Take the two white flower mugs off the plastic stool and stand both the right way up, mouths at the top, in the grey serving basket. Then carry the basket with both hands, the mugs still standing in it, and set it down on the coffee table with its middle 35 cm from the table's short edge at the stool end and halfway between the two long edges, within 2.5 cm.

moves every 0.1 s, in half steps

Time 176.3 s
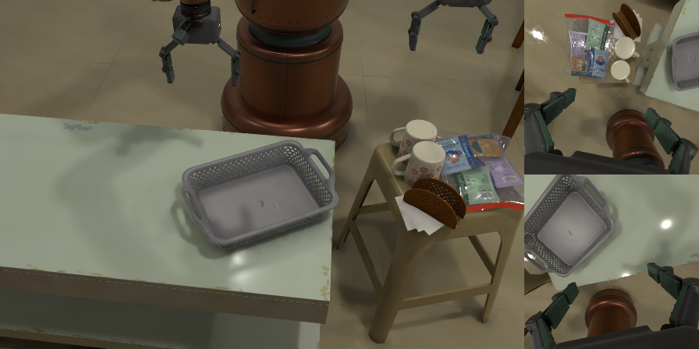C546 R459685506500600500400500506138e392633559 L599666514500600500400500506138e657620579

L500500500500500500464
L498506494500496500500
L497516484500490500500
L494532468500480500500
L491550447500468500500
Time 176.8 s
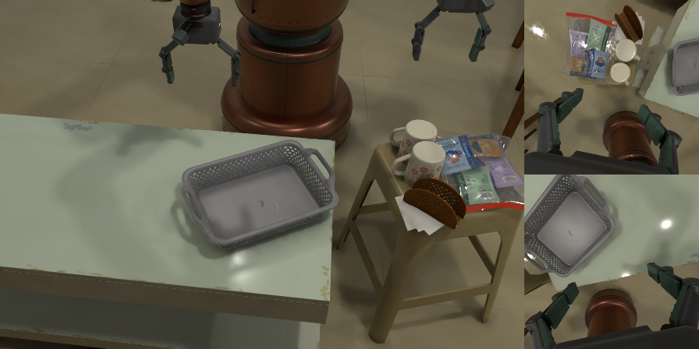C546 R459685506500600500400500506138e392633559 L599668512500600500400500502117e656621577

L488570427500456500500
L485586411500446500500
L484596401498438500500
L482602395498436498500
R500498502 L484598399498438498500
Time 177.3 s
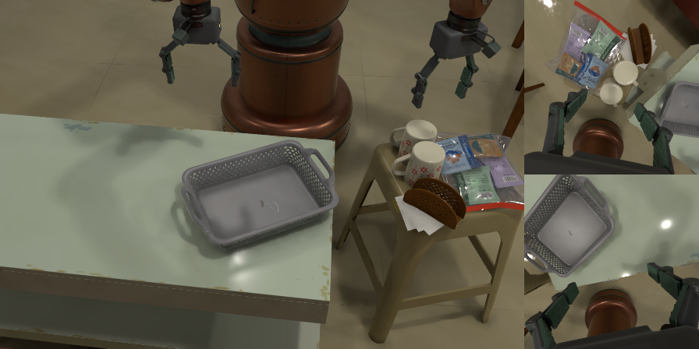C546 R459685506500600500400500506138e392633559 L596684495500600501406500467102e648634565

L483590405498442498500
L486574423496452500500
L491556441496464500500
L494536462496476500500
L497520478
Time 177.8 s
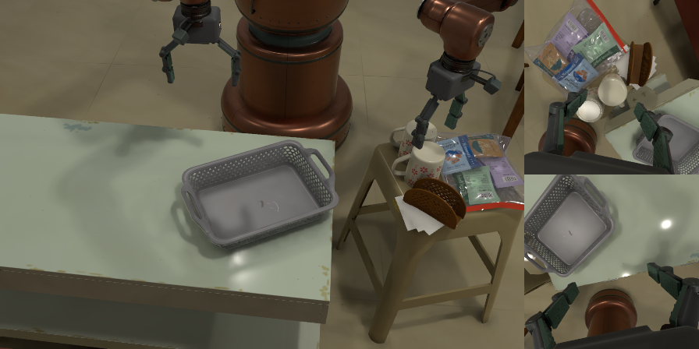C546 R459685506500600500400500506138e392633559 L593699479500600501421500438102e639643556

hold
hold
hold
L500500502
L502512502
L502526502500502500500
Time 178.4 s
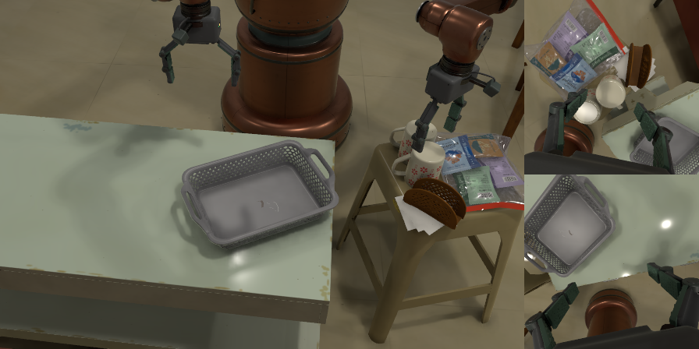C546 R459685506500600500400500506138e392633559 L593700479500600500422500437102e638644556

L504550502
L504568500
L502574500500502500500
L500570502e498524506
L500558502
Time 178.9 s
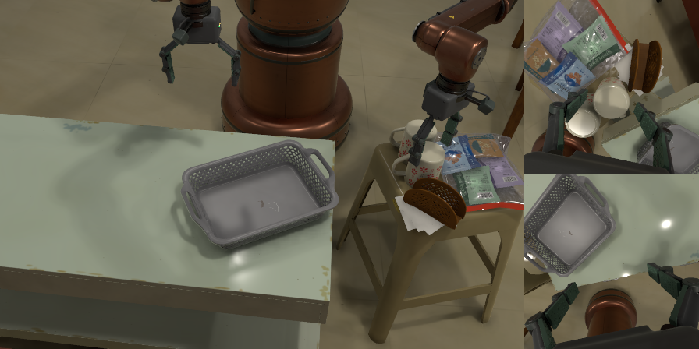C546 R459685506500600500400500506138e392633559 L594712479500600501421500438102e638650557

L500544502498500500468
L500528502
hold
L500504500
hold
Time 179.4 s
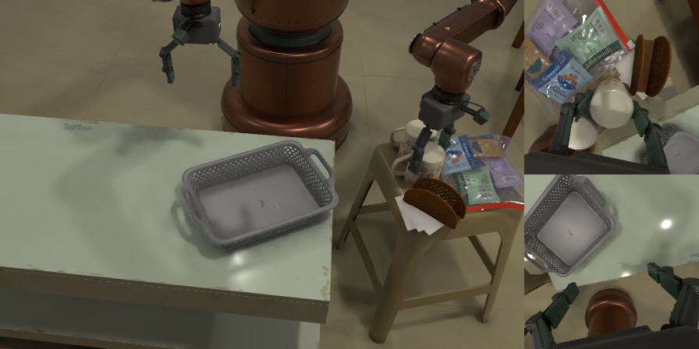C546 R459685506500600500400500506138e392633559 L594718479500600500421500438077e638651557

hold
hold
L500500500500500500491
R500498500500500500464 L500496500
R504498502504504496500 L500484500
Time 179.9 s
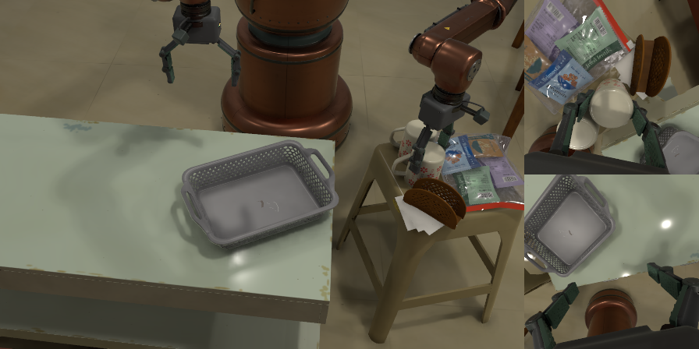C546 R459685506500600500400500506138e392633559 L594718479500600500421500438076e638651557

R508498506511510491500 L500468500
R515498511521520481500 L500438500
R519498515530528474500 L500414500
R527498520540534466500 L498384502500500506500
R529496522544540460500 L492362506499500514500
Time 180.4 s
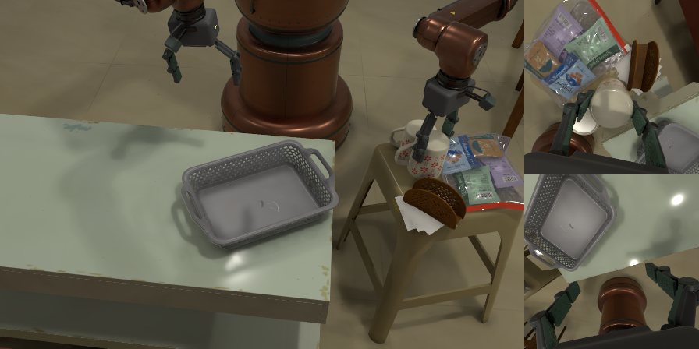C546 R462685508513598514403510520129e393636559 L594707479499600499421499438076e639647557

R533494524548544459500 L471356518498500532500
R535494524551544457500 L444366535495502552500e546454539
R535494524551544457500 L411398557494502568500e559478561
R535494522551546457500 L386432574492500576500
R535492522551546457500 L367462585493500580500
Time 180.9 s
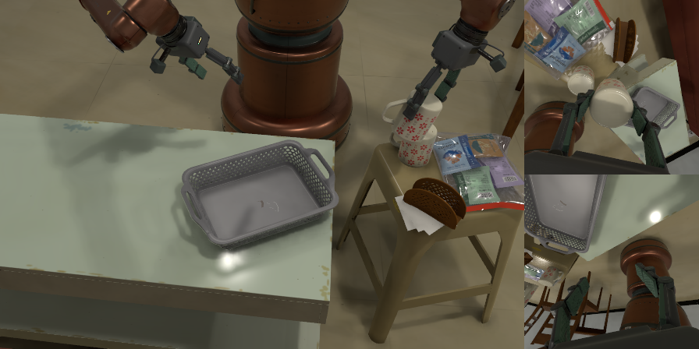C546 R469684513548581535419524554102e392647562 L582683486467594496426471439076e648640565

R535494522551546455500 L361482588493500580500
R535494522551546455500 L359492590493500582500
R535492522551546455500 L359496592493500582500
R533492520551546455500 L359496592491500582500
R533492520551544457500 L359496592491500580500
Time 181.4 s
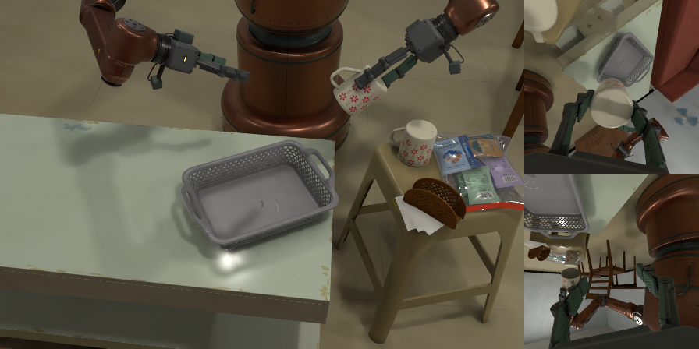C546 R476683517577552538445522581102e389663571 L557681501428568492448438442076e656651581

R533492520551544455500 L359498590491500580500
R533492520551544457500 L363498590491500580500
R531494518548542459500 L373496583492500576500
R525494515542540462500 L388494574494500568500
R521494513534532470500 L410494559495500554500
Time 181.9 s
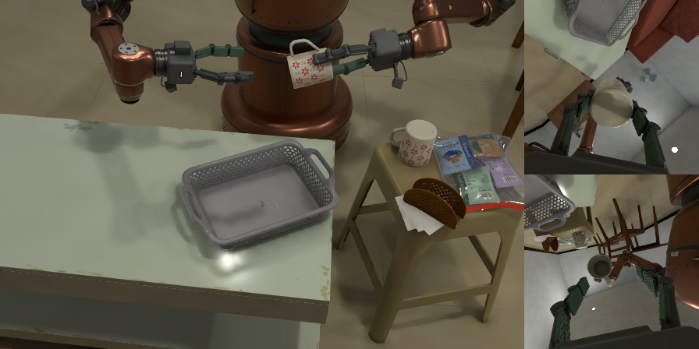C546 R483681521597513521479500598102e386679588 L528681520402518489491416447076e650680596

R515496511525524475500 L433496544496498538500
L460498528497498524500
R504498504508506492500 L481500515499500512500
hold
hold
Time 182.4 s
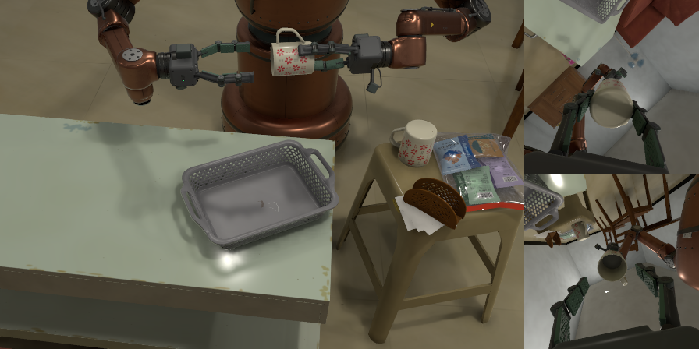C546 R484681522599500511489490599102e386685595 L519681526401500489506415448076e642693602

hold
R516500503
R534500504
R562498508e515508487
R582498511
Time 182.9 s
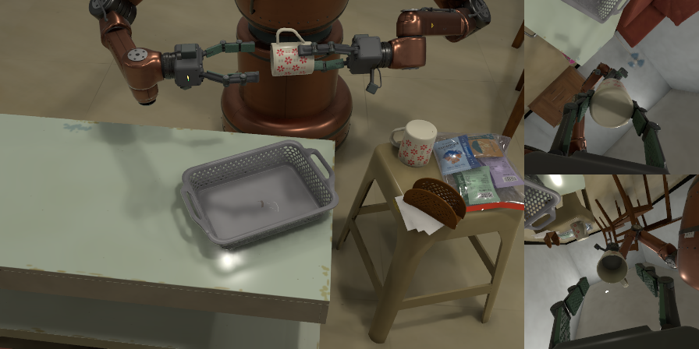C546 R489681522599500512489490599102e387686594 L519681526401500489506415448076e642693602

R587498513
R582498511
R568498508
R552498507500502500468
R534500506
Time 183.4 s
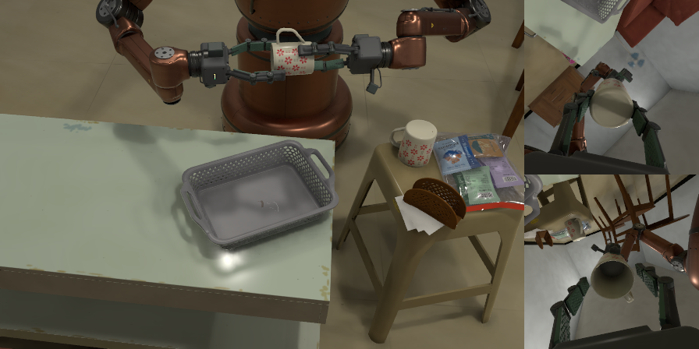C546 R504681524599500512488490599102e393689591 L519681526401500489506415448076e642693602

hold
hold
hold
hold
L498498502
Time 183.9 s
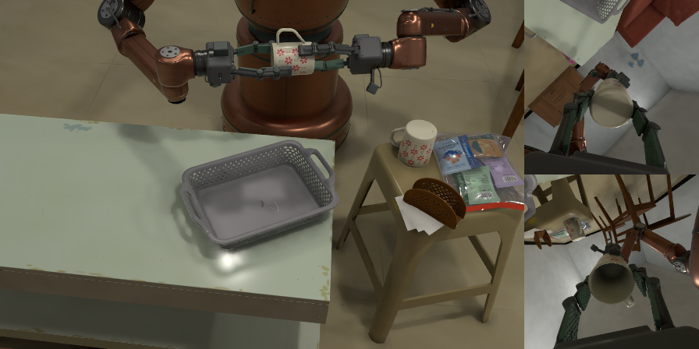C546 R506681525599500511489490599077e393690590 L520681526401500489506415448076e642693602

hold
L498498502500500500522
R500500498500500502490
hold
R500498500
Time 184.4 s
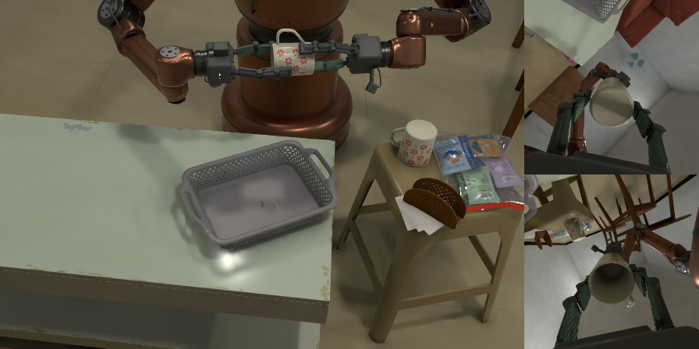C546 R506681524599501511489490599077e393689590 L519681526401500489506415448092e642693602

hold
hold
R498498502 L504500500
R484498499 L516500503
R468500496 L534500504500500498500
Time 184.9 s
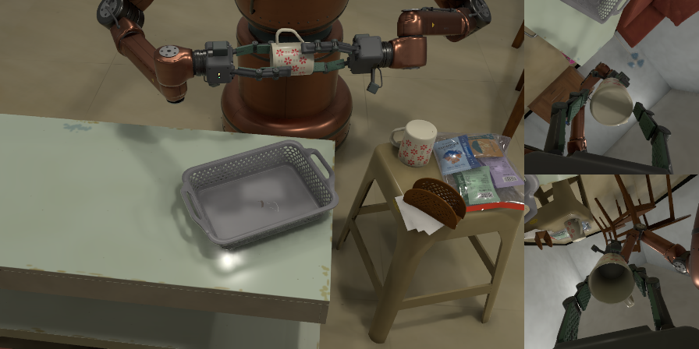C546 R505681524599501511489490599076e393689590 L520681526401500489506415448098e642693602

R453502481506508506500 L560502507501502490500
R448504467515518513500 L584504505499502478504
R459506450527530524500 L600510496500504460500
R476510437534538534500 L609518484501504442500
R492512425540544538500 L610526470504506430500
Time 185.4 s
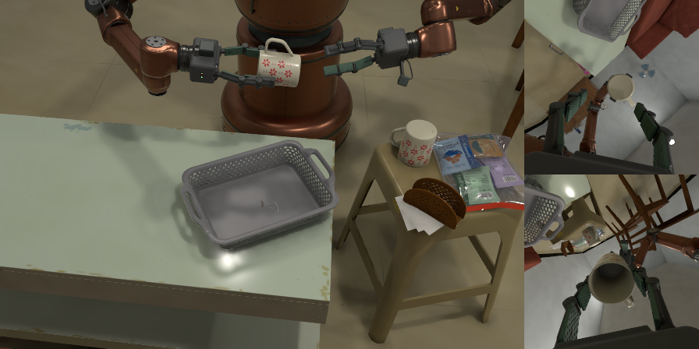C546 R497682516599514497507475597076e386682592 L538683525403522490486416447102e653680605

R502512422542546540500 L610530460504506426500
R508512422542548542500 L611532452504506424500
R512512423542548542500 L611534448502504424500
R514510423542550542500 L611534446502504422500
R514510425542550542500 L611534446502504422500
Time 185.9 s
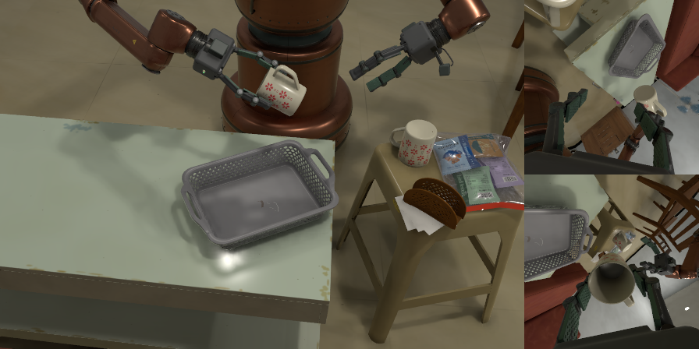C546 R500685501586545476545457578076e380658579 L559690516426567495445436447102e661653593

R514510423542550542500 L611532446502504422500
R512510423542548542500 L613530446502504422500
R512514423542550542500 L613530446502504422500
R510518424544550545500e602378400 L609530446502504424500
R512526429542550544500e618398405 L601528450502504428500
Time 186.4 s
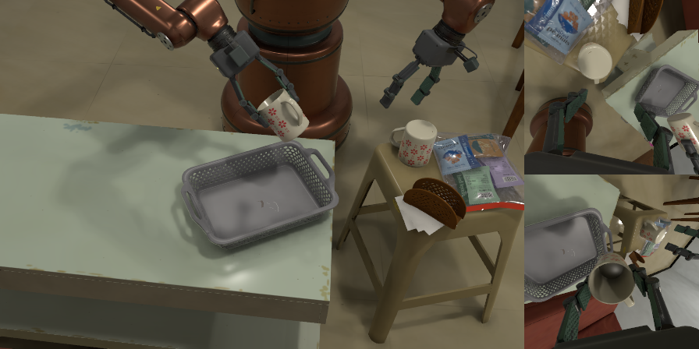C546 R503689486559575470578456544076e392630559 L581697505469595499419473448102e656643578

R510532432542550544500 L589524457502504436500
R511540443542550544500 L570518466501504448500
R509550450542550544500 L552514475500504462500
R508558462542550544500 L529510486499502476500
R506566470542550542500
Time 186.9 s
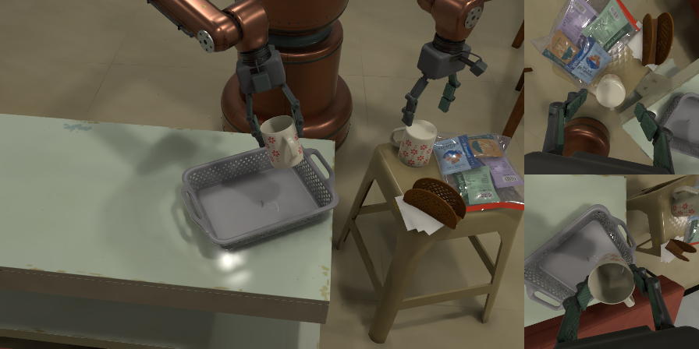C546 R505699475525595481597476504076e419620543 L593700499499600500413499450102e650643569

R505564482538546538500
R505560490534540534500
R502550498526532528500
R502536502519524521500
R500520502511514513500
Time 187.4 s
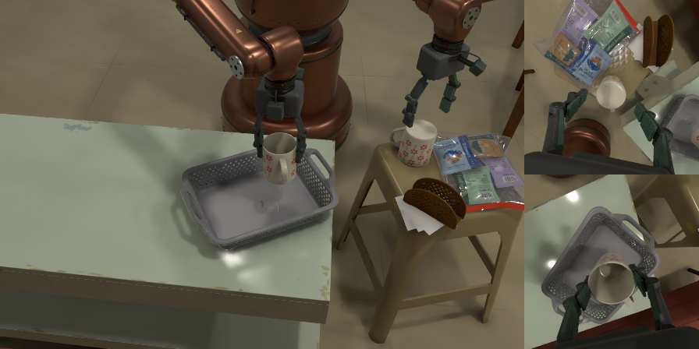C546 R505709473502600498597498477076e445624536 L593700499500600500413500450102e650643568

hold
hold
R502500502
hold
hold
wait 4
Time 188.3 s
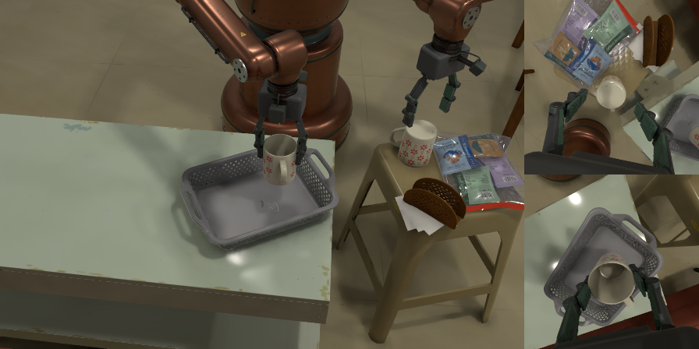C546 R505710473500600500597500476076e448625536 L593700499500600500413500450102e650643568

R500514502 L500512502
R502534504 L500526502500498500500
R502566504 L500550502
R502588504 L500568502500496500500
R500592502 L500572502
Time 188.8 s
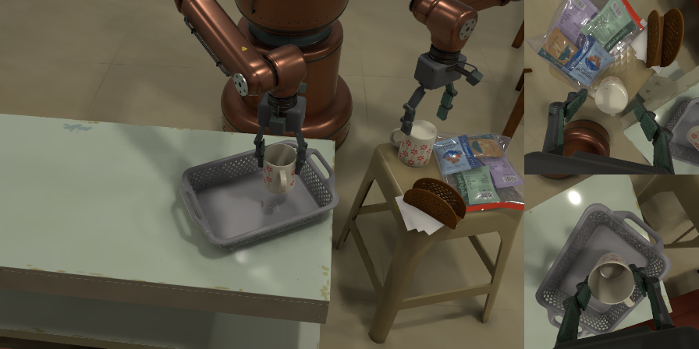C546 R506720473500600500597500476076e449630536 L593708499500600500414500449102e649646569

R500580502 L500568502
R498560500 L500554500
R500544502 L500544500
R500526500 L498528500
R500512502500500500521 L500514502500500500468
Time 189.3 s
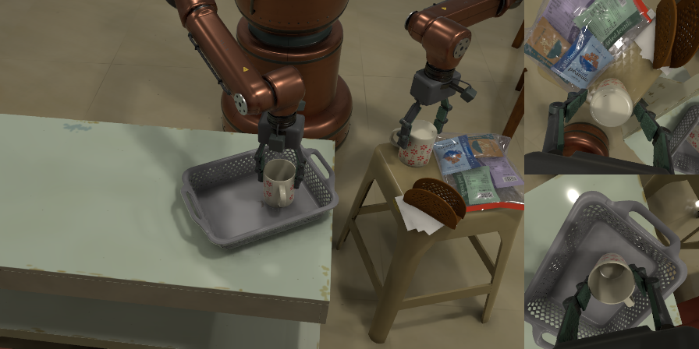C546 R506731473500600500597500476076e452638537 L593718499500600500414500448102e649651570

L500504502
hold
R500500500
hold
hold
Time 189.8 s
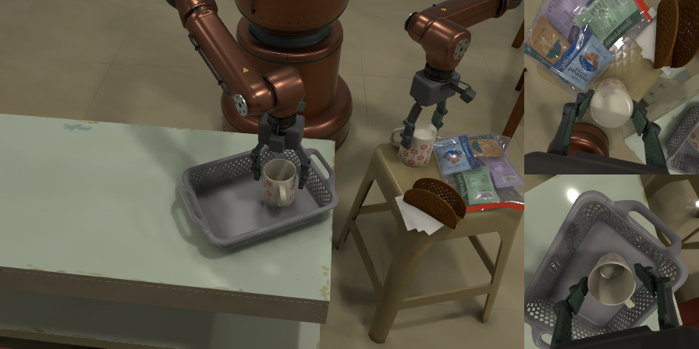C546 R506731474500600500597500476098e452638537 L593718499500600500414500448077e649652570

hold
hold
R500496500 L500496500500500500492
R500484500 L500484500
R500464500 L498468500500500502500
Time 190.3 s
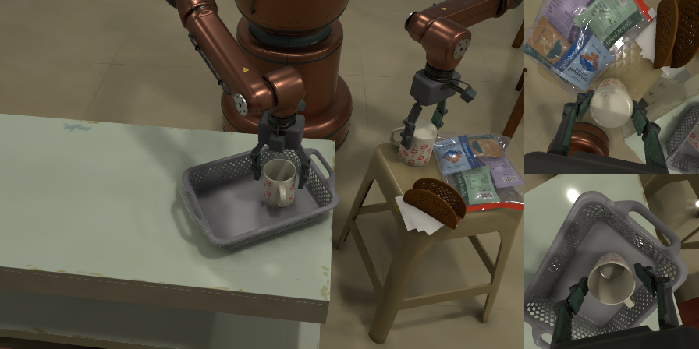C546 R506730473500600500597500476098e452638537 L593717499500600500414500448076e649652570

R500434500500500498500 L496440502499500510500
R500410504504502492504 L488418503501498520500
R498396508513508475500 L467398512500496540500e530450528
R495396518524514457500 L443392521501492556500
R488402531533518444500 L414402531502490568500
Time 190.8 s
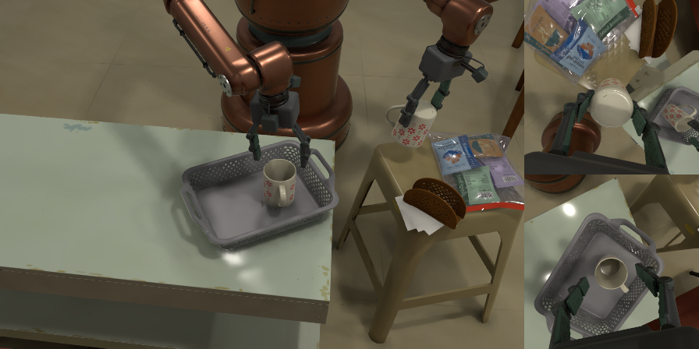C546 R505713475514599507595489471102e444631537 L588701501478598499418482446076e653644573

R483408547538520436500 L390418540502490574500
R476418561540522432500 L371438545502490578500
R470426570540522430500 L363454550502490578500
R463438580540522430500 L359464552503490580500
R461444584540522430500 L359468552503492580500
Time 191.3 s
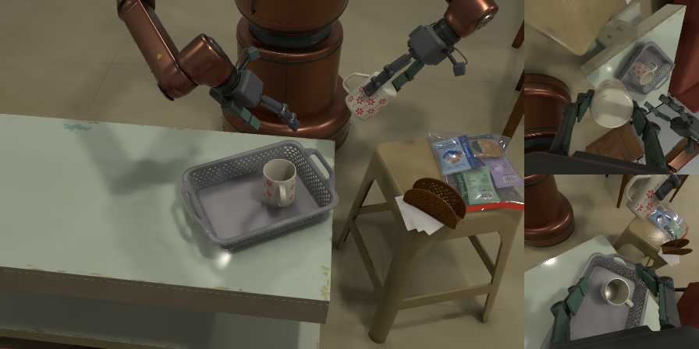C546 R501699486553581524580462453102e419638543 L565691509437578498438448442076e658647584

R459450588542520430500 L359468550501490580500
R459454588542520430500 L359468550502490578500
R457456590542520430500e396588596 L361468552502490578500
R457456590540522430500 L363468552502490578500
R457456590540522430500 L375470547502490572500
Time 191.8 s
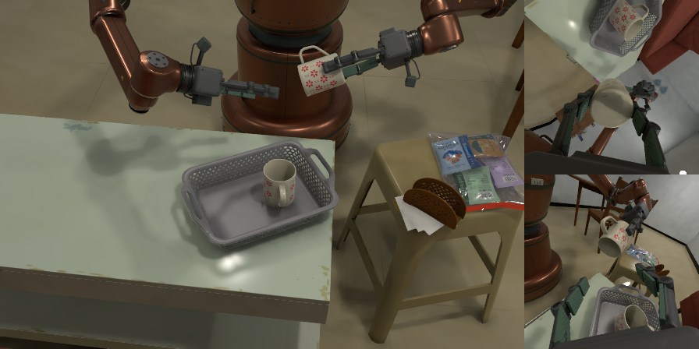C546 R493689505588536530546446429102e396654560 L535685520405530493480424438076e655669593

R459458588540522430500 L389472542502490564500
R459460582540520434500 L412478533501492552500
R462464574535518440500 L434484526502494538500
R469470560529514452500 L459488516501496524500
R477478545520510463500
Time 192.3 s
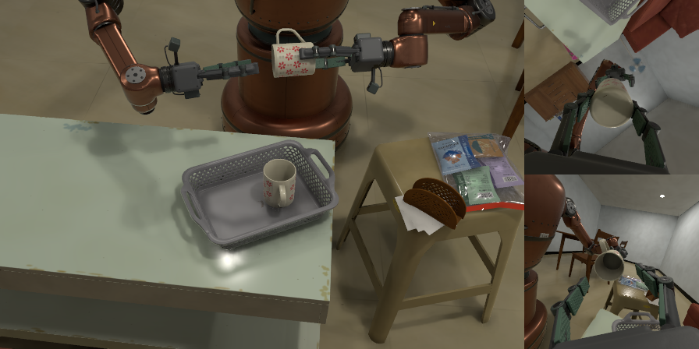C546 R486682519597493521515453413102e384670582 L520681526401501489507423437076e644691601

R486488527513506477500
hold
R498498506
hold
hold
hold
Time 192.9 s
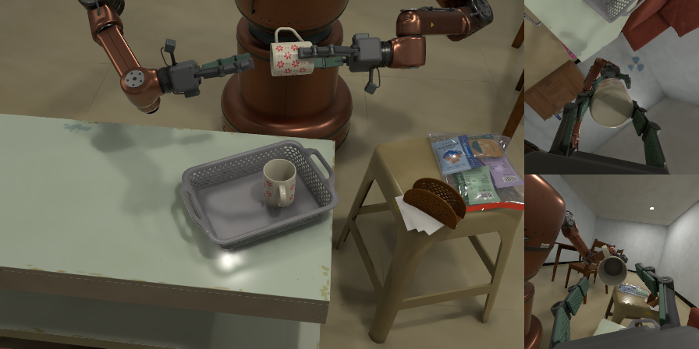C546 R484681522597484519510455411102e383674587 L519681526401500488507423437076e643692601

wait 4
R502500500
hold
hold
R500500502
hold
hold
R514498503
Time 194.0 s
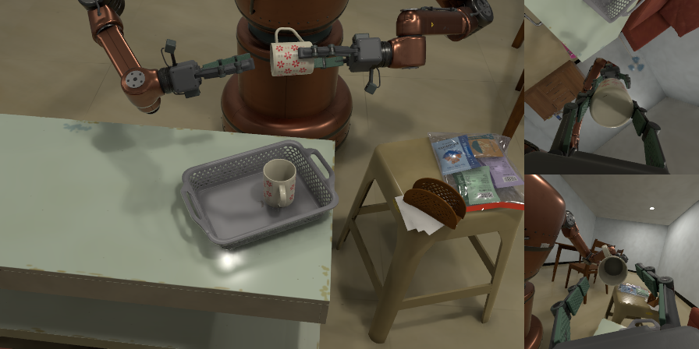C546 R485681522597484519510455411102e383674587 L519681526401500488507423437076e643692601

R532498504
R560498507
R580498509
R588498509
R582498509
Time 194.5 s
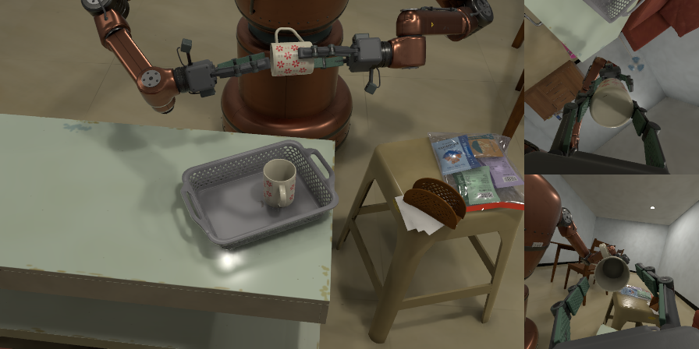C546 R496681523597484519510455411102e386677585 L519681526401500488507423437076e643692601

R568498508
R552498507500500502468
R532498506
hold
R506500502
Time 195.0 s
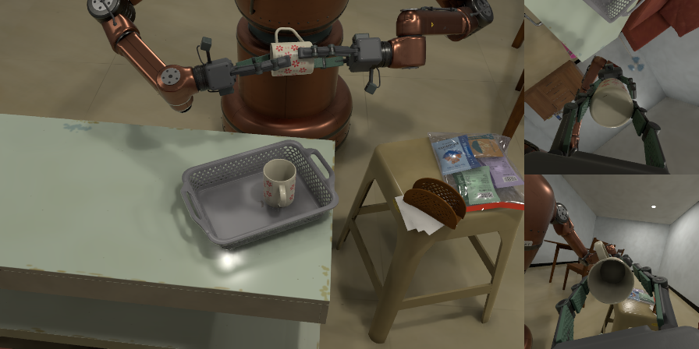C546 R505681524597485519511455411087e390679582 L519681526401500488507423437076e643692601

hold
hold
L500500502
hold
L500500502500500500522
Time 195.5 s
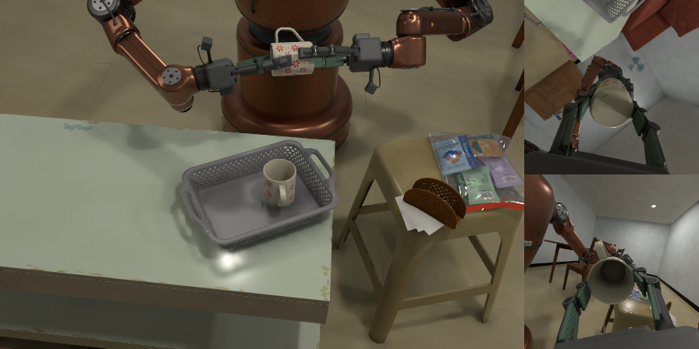C546 R506681524597485519511456411077e390680582 L519681526401500488508423437076e643692601

hold
hold
hold
hold
hold
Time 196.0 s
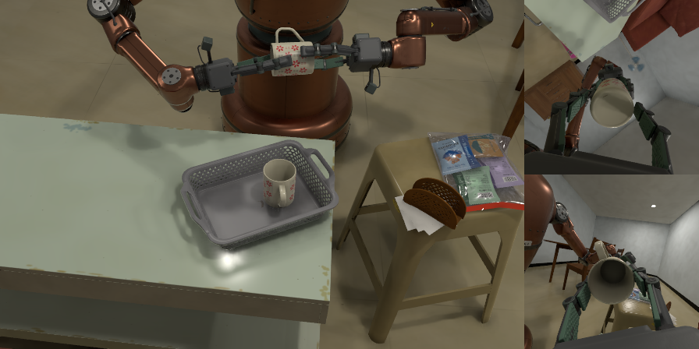C546 R506681524597485519511456411077e390680582 L519681526401500488507423437098e643692601

R496498500 L502500500
R482498499 L516500503
R464500494502502500500 L534500504500502498500
R445504479507508510500 L558502505499502490500
R434510462515516523500 L574506500497506478500
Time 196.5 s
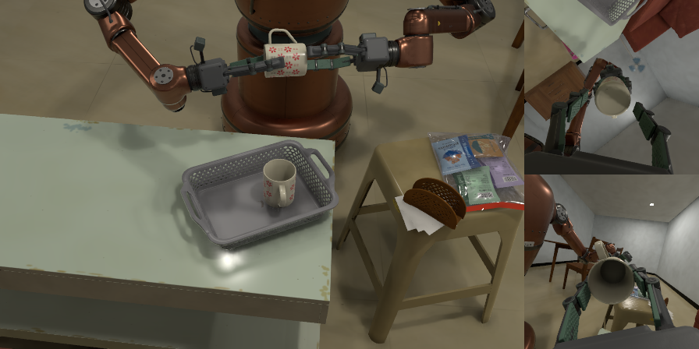C546 R500681523598487517510458410077e388678584 L525681526401503489505423437098e645691603

R437516440522526537500 L569520484496508458500
R448522423527534550500 L554534463495512442464
R459526412533540556500 L531546444496514432500
R467528404533542558500 L516552431494514426500
R472530402535544560500 L504554424494514424500
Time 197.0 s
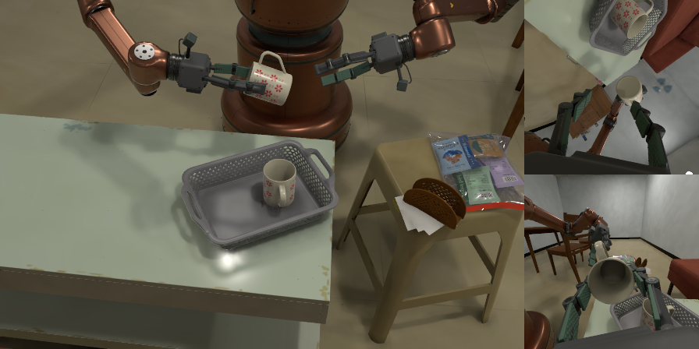C546 R491686507598520494499479402077e378661583 L533689518409541497468426440083e652672590

R476530400535544560500 L500554422492512423500
R476528398535544560500 L496554422492512423500
R476528398535544560500 L496552422492512421500
R474526398535544560500 L494552422492512421500
R474528400535544560500 L494550422492512421500
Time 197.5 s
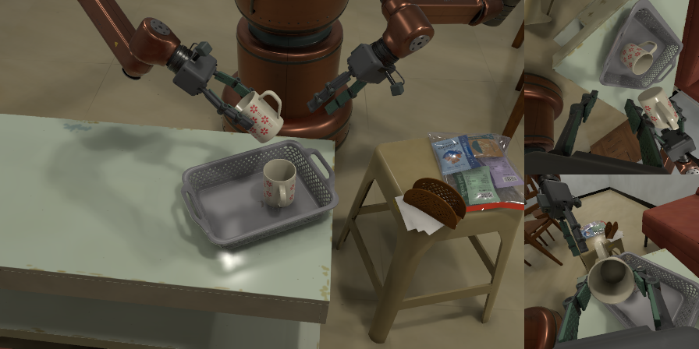C546 R488692489580556480478496403077e382635570 L532699504437578502433448447062e640660563

R474528402535544562500 L494550424492514421500
R474530402535544562500e624370401 L492550425492514423500
R473536404533544562500e644392402 L492546431492514429500
R475542410533544562500e664418405 L494542438492512435500
R478550425531540560500 L495532452493510450500
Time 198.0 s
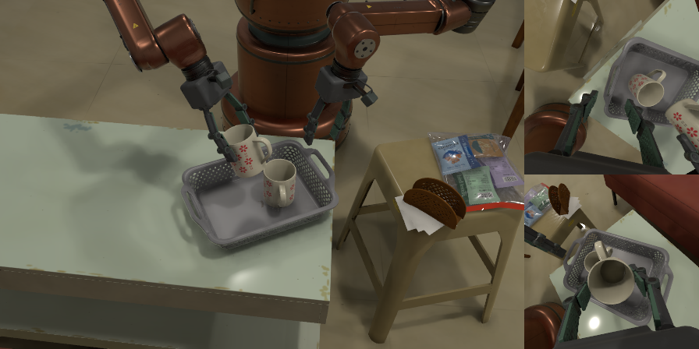C546 R482701469540589480448505415077e405613551 L531710488486599502411488457062e614653541

R485554443527536554500 L496524464494506462500
R492550463522530543500 L497514480497504478500
R497540482516522533500
R500526494
R502512500505506510500
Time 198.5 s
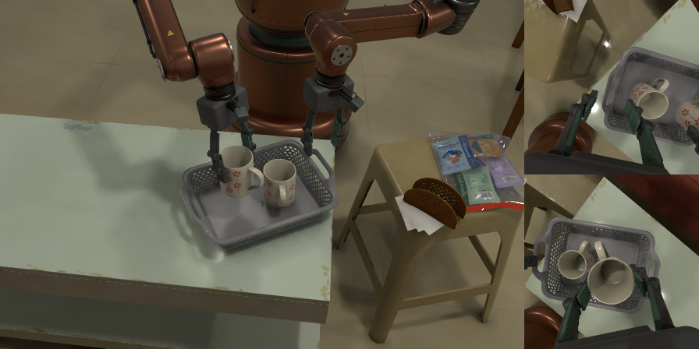C546 R480709462513598488434500425077e429612540 L531712485500600500409500459062e604651537

R502506502
hold
hold
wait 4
L500498502
hold
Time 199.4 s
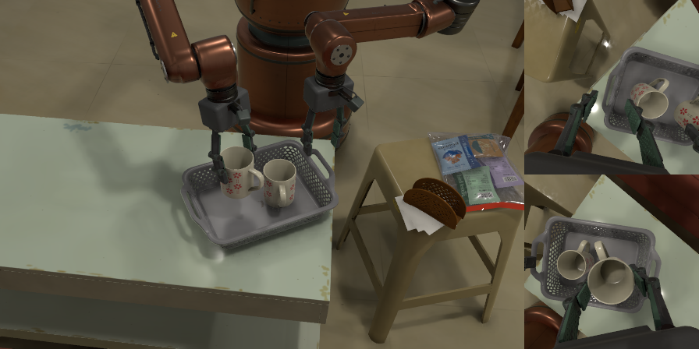C546 R480710462513599489433500425077e431612540 L530712485499600500409500459062e604651537

hold
R500516500
R500536500
R500566500
R500586500
R500586500
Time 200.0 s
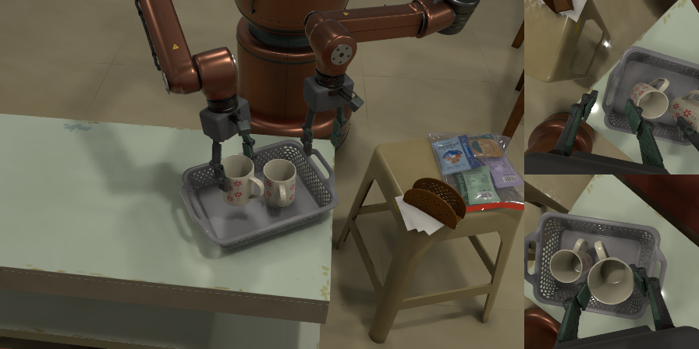C546 R480718462513599489433500425077e432618539 L530712485499600500409500459062e604651537

R500578500
R500558500
R500542502
R500524500
R500512502498500500521
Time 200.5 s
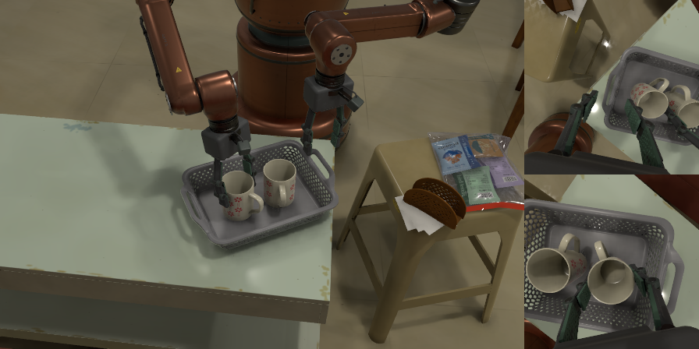C546 R480730462513599489433500425077e434626538 L530712485499600500409500459062e604651537

hold
hold
R500500500
hold
hold
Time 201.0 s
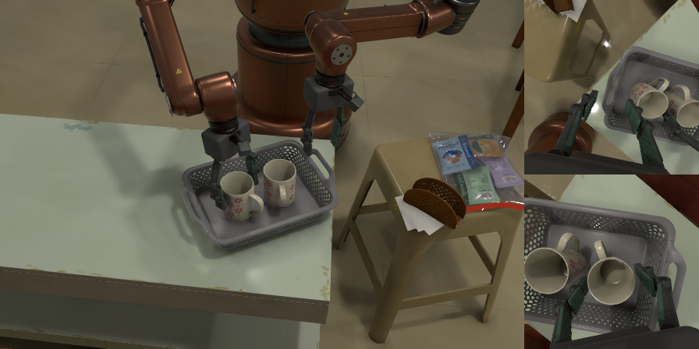C546 R480731462513598488433499425098e434627538 L530712485499600500409500459062e604651537

R500496500
R500488502
R498474504
R494454506
R490436507502502500464
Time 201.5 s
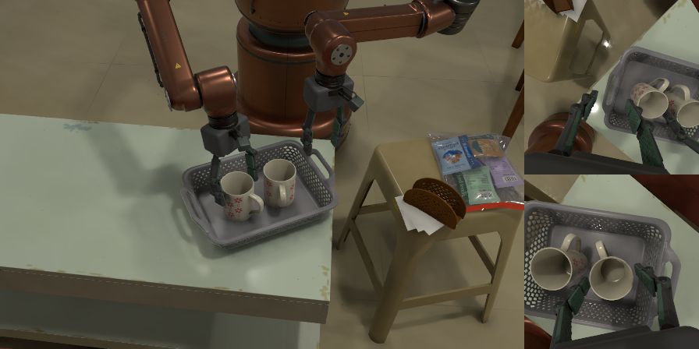C546 R480727463513598488433499426098e433624538 L530712485499600500409500459062e604651537

R474416503502512500500
R454408495502524500500
R425426480502538502500
R404452466504546502500
R396478456504548502500
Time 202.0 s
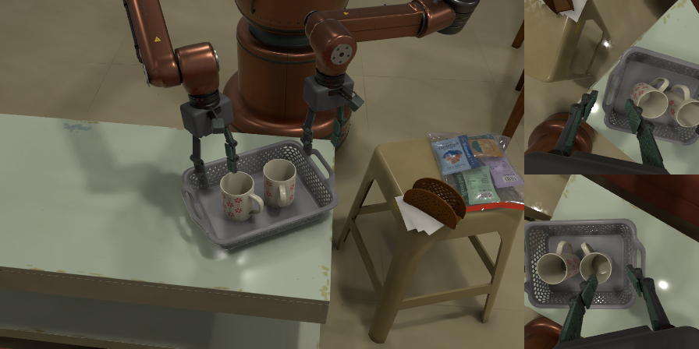C546 R468713460509599487420500441062e427614541 L530712485499600500409500459062e604651537

R404492456504544502500
R422496465502536502500
R443496475502526502500
R465498486
R482498493500508502500
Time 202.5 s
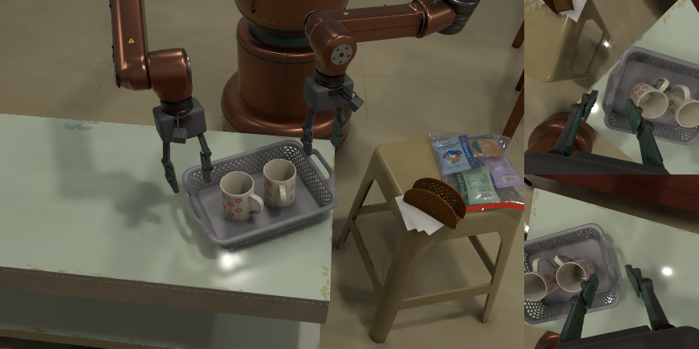C546 R455712454506599488409500458062e426618541 L530712485499600500409500459062e604651537

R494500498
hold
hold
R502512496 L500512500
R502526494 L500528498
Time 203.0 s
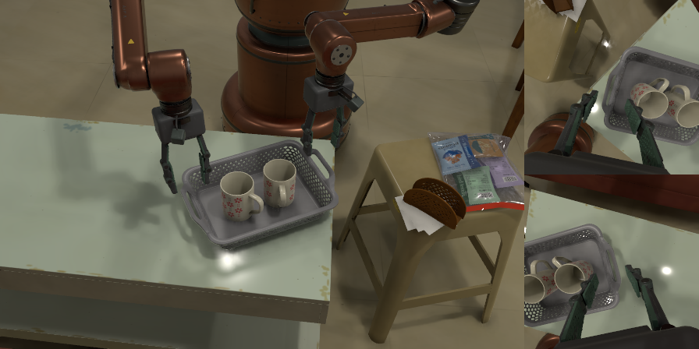C546 R454713453505599487409499459062e426618541 L530713485499600500409500459062e604651537

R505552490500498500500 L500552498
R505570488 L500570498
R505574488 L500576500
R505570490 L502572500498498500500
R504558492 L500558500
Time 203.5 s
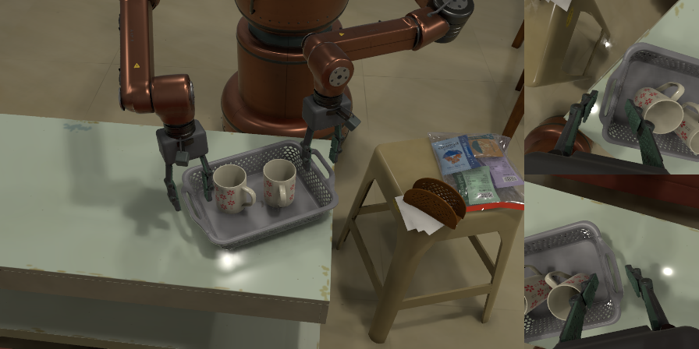C546 R455726451505599488409500458062e431629539 L531726484500600500409500459062e602657538

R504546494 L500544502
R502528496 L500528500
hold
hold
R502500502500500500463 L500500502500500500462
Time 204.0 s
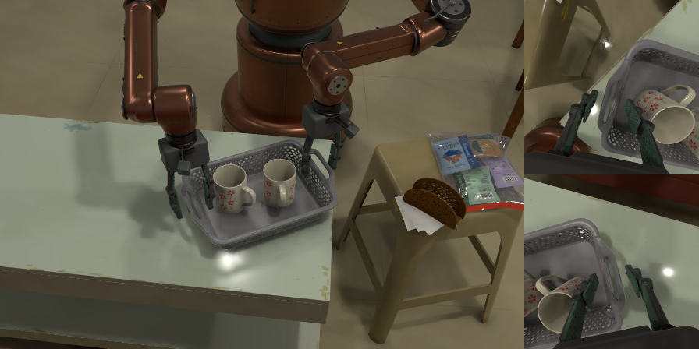C546 R456731450505599487409500458062e433635539 L531731484499600500409499458062e602660539

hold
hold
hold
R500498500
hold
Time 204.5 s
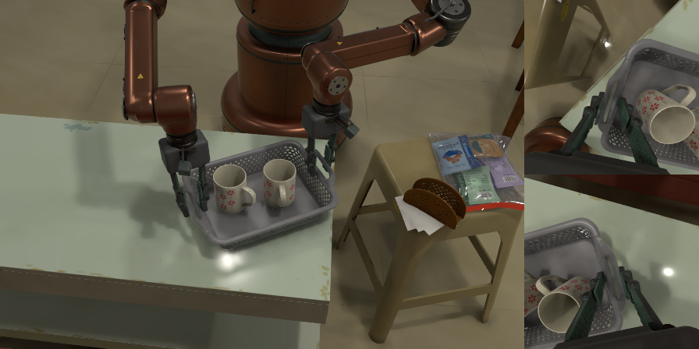C546 R456731451505599488409500458031e433635539 L530731484499600500409499458031e602660539

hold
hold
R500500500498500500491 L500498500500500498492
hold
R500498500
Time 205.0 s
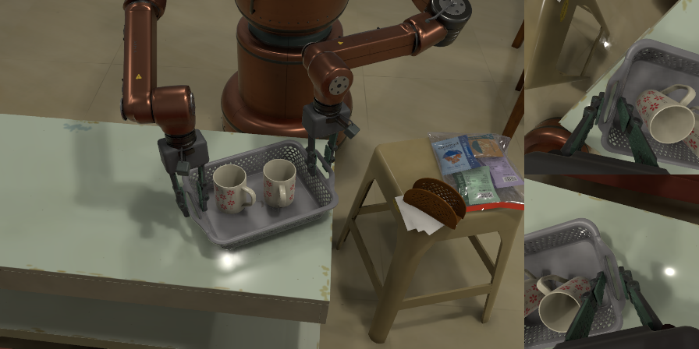C546 R456731451507599488409501459030e433636539 L530731484499600500409499459030e602661539

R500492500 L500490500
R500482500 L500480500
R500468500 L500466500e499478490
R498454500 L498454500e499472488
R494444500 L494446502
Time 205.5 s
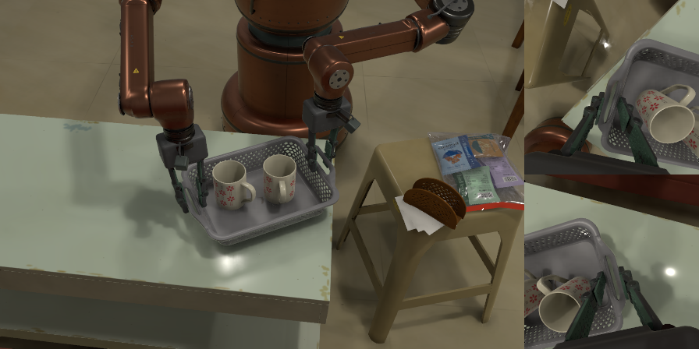C546 R456726451507599487409501459030e431632539 L530726484499600499409499459030e603658539

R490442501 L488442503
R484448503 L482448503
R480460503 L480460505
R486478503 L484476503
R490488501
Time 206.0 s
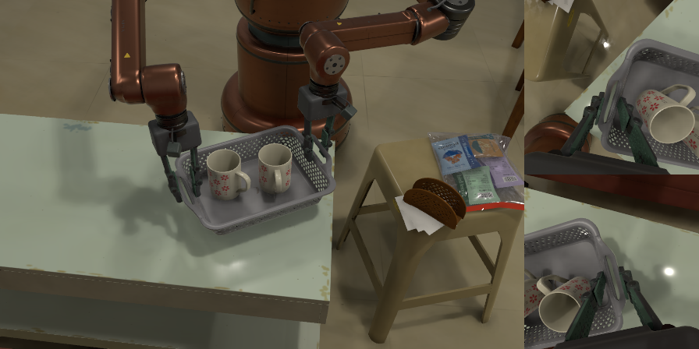C546 R453719451507599488409501459030e428625540 L528719485499600499409499459030e602655537

hold
hold
hold
R490498501 L488498503
R476498505 L476498507
R456498507 L455498509
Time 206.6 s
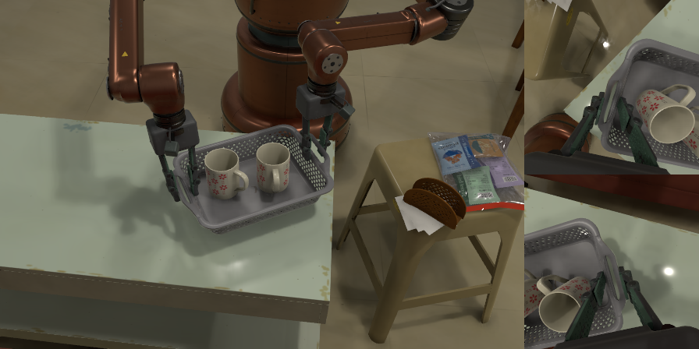C546 R451718451507599488409501459030e427625540 L526718485499600499409499458030e600655536

R437498510e467484510 L437496510
R419496513 L421496514
R407496515 L407496515
R399498516 L399498516
R395502518 L395502518e407498487
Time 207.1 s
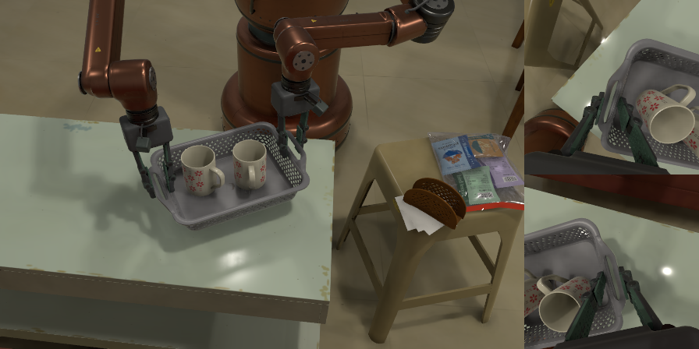C546 R436718454507599487409502459030e418623543 L510718487499600500409499459030e588655534

R395510518 L395510518e406500491
R399520516500500504500 L399518518502500496500e406500497
R415536513 L415534515
R433548510 L433546512
R457550508 L457550508
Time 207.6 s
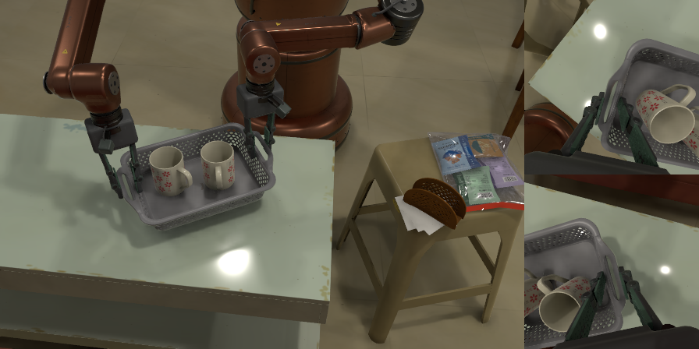C546 R417723457508599488409502459030e410628547 L492723490499600500409499459030e571657533

R478546503 L478548505500500496500
R492536502 L492538504
R498528500 L498530502
R500516500
R500510500498498504526 L500508502500500498526
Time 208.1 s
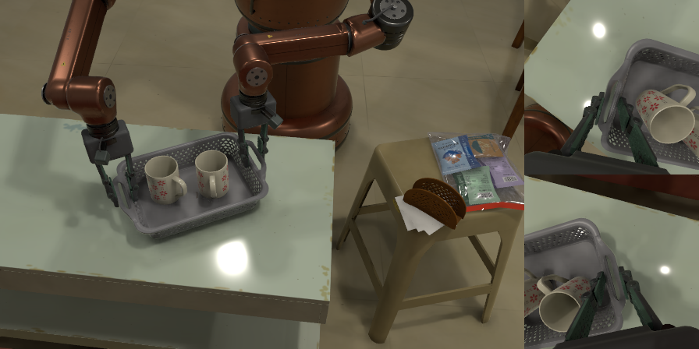C546 R414731457507599488409502459030e410634547 L489731491499600500409499459030e568661535

hold
hold
R500500500500500502500
R500498500
hold
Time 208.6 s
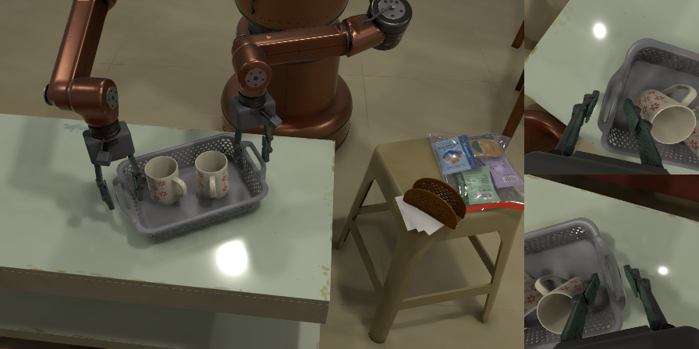C546 R414731457506599487409500458056e410634547 L489731491500600500409500459056e567661535

R500496500 L500498500
R500484502 L500486500
R498466504 L500468500
R498438508 L502438500
R493412512 L502412502e511456485
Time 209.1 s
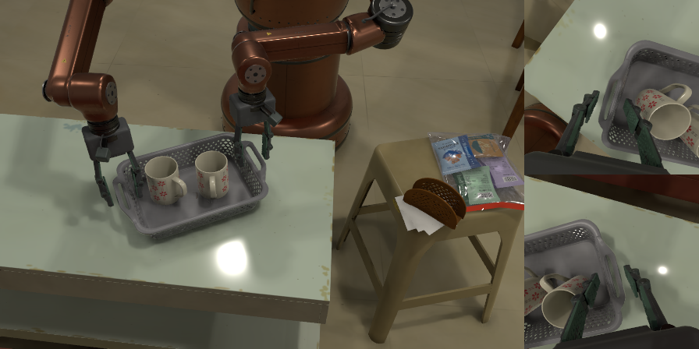C546 R414729457506599487409500458056e409630548 L489729491500600500409500459056e568659534

R485386515 L506386508e519444481
R473372516 L513372517
R455374513 L526374532
R443388511 L536388542
R443412509 L536412544
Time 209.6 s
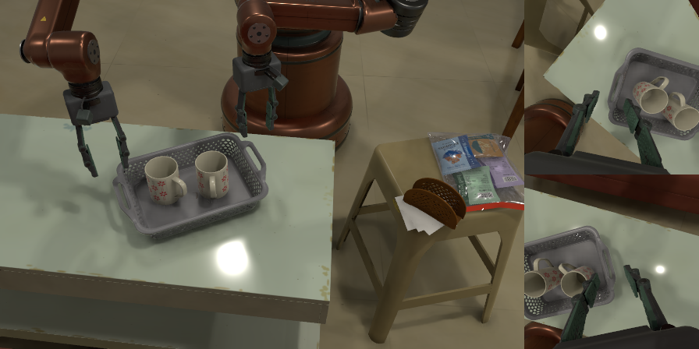C546 R408705460506599487409500458056e402615552 L492704495499600499409499459056e574649531

R454436505 L532436536e540462494
R470462504 L521462525e526468495
hold
hold
hold
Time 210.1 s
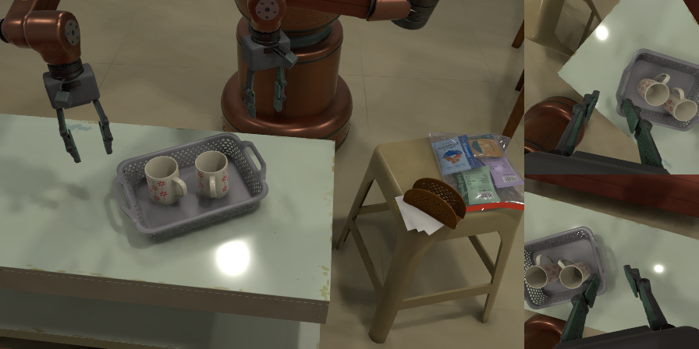C546 R402697461506599487409500458056e400612554 L496696500500600500409500459056e580644530

R500496500
hold
hold
hold
hold
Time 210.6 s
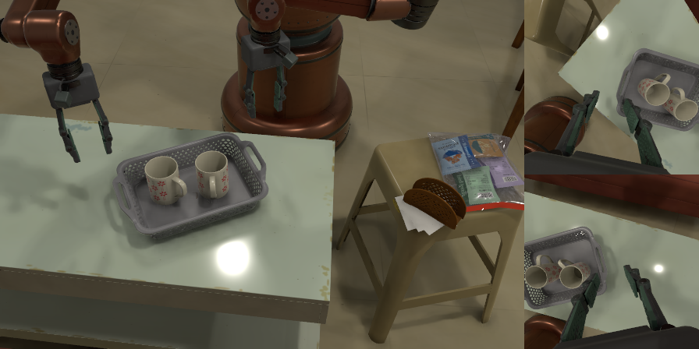C546 R402697460506599487409500458056e400612554 L496696500500600500409500459056e579644530

hold
hold
hold
hold
hold
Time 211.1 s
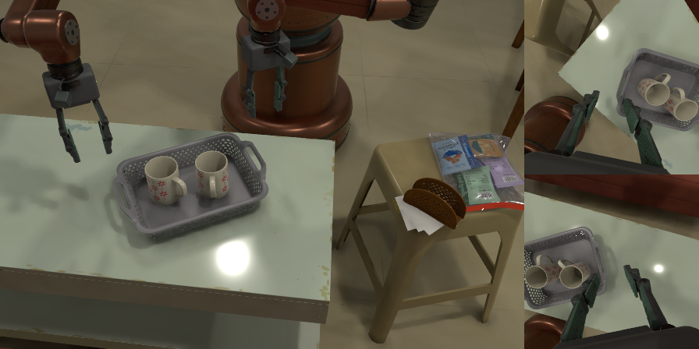C546 R402697460506599487409500458056e400612554 L496696500500600500409500459056e579644530

done
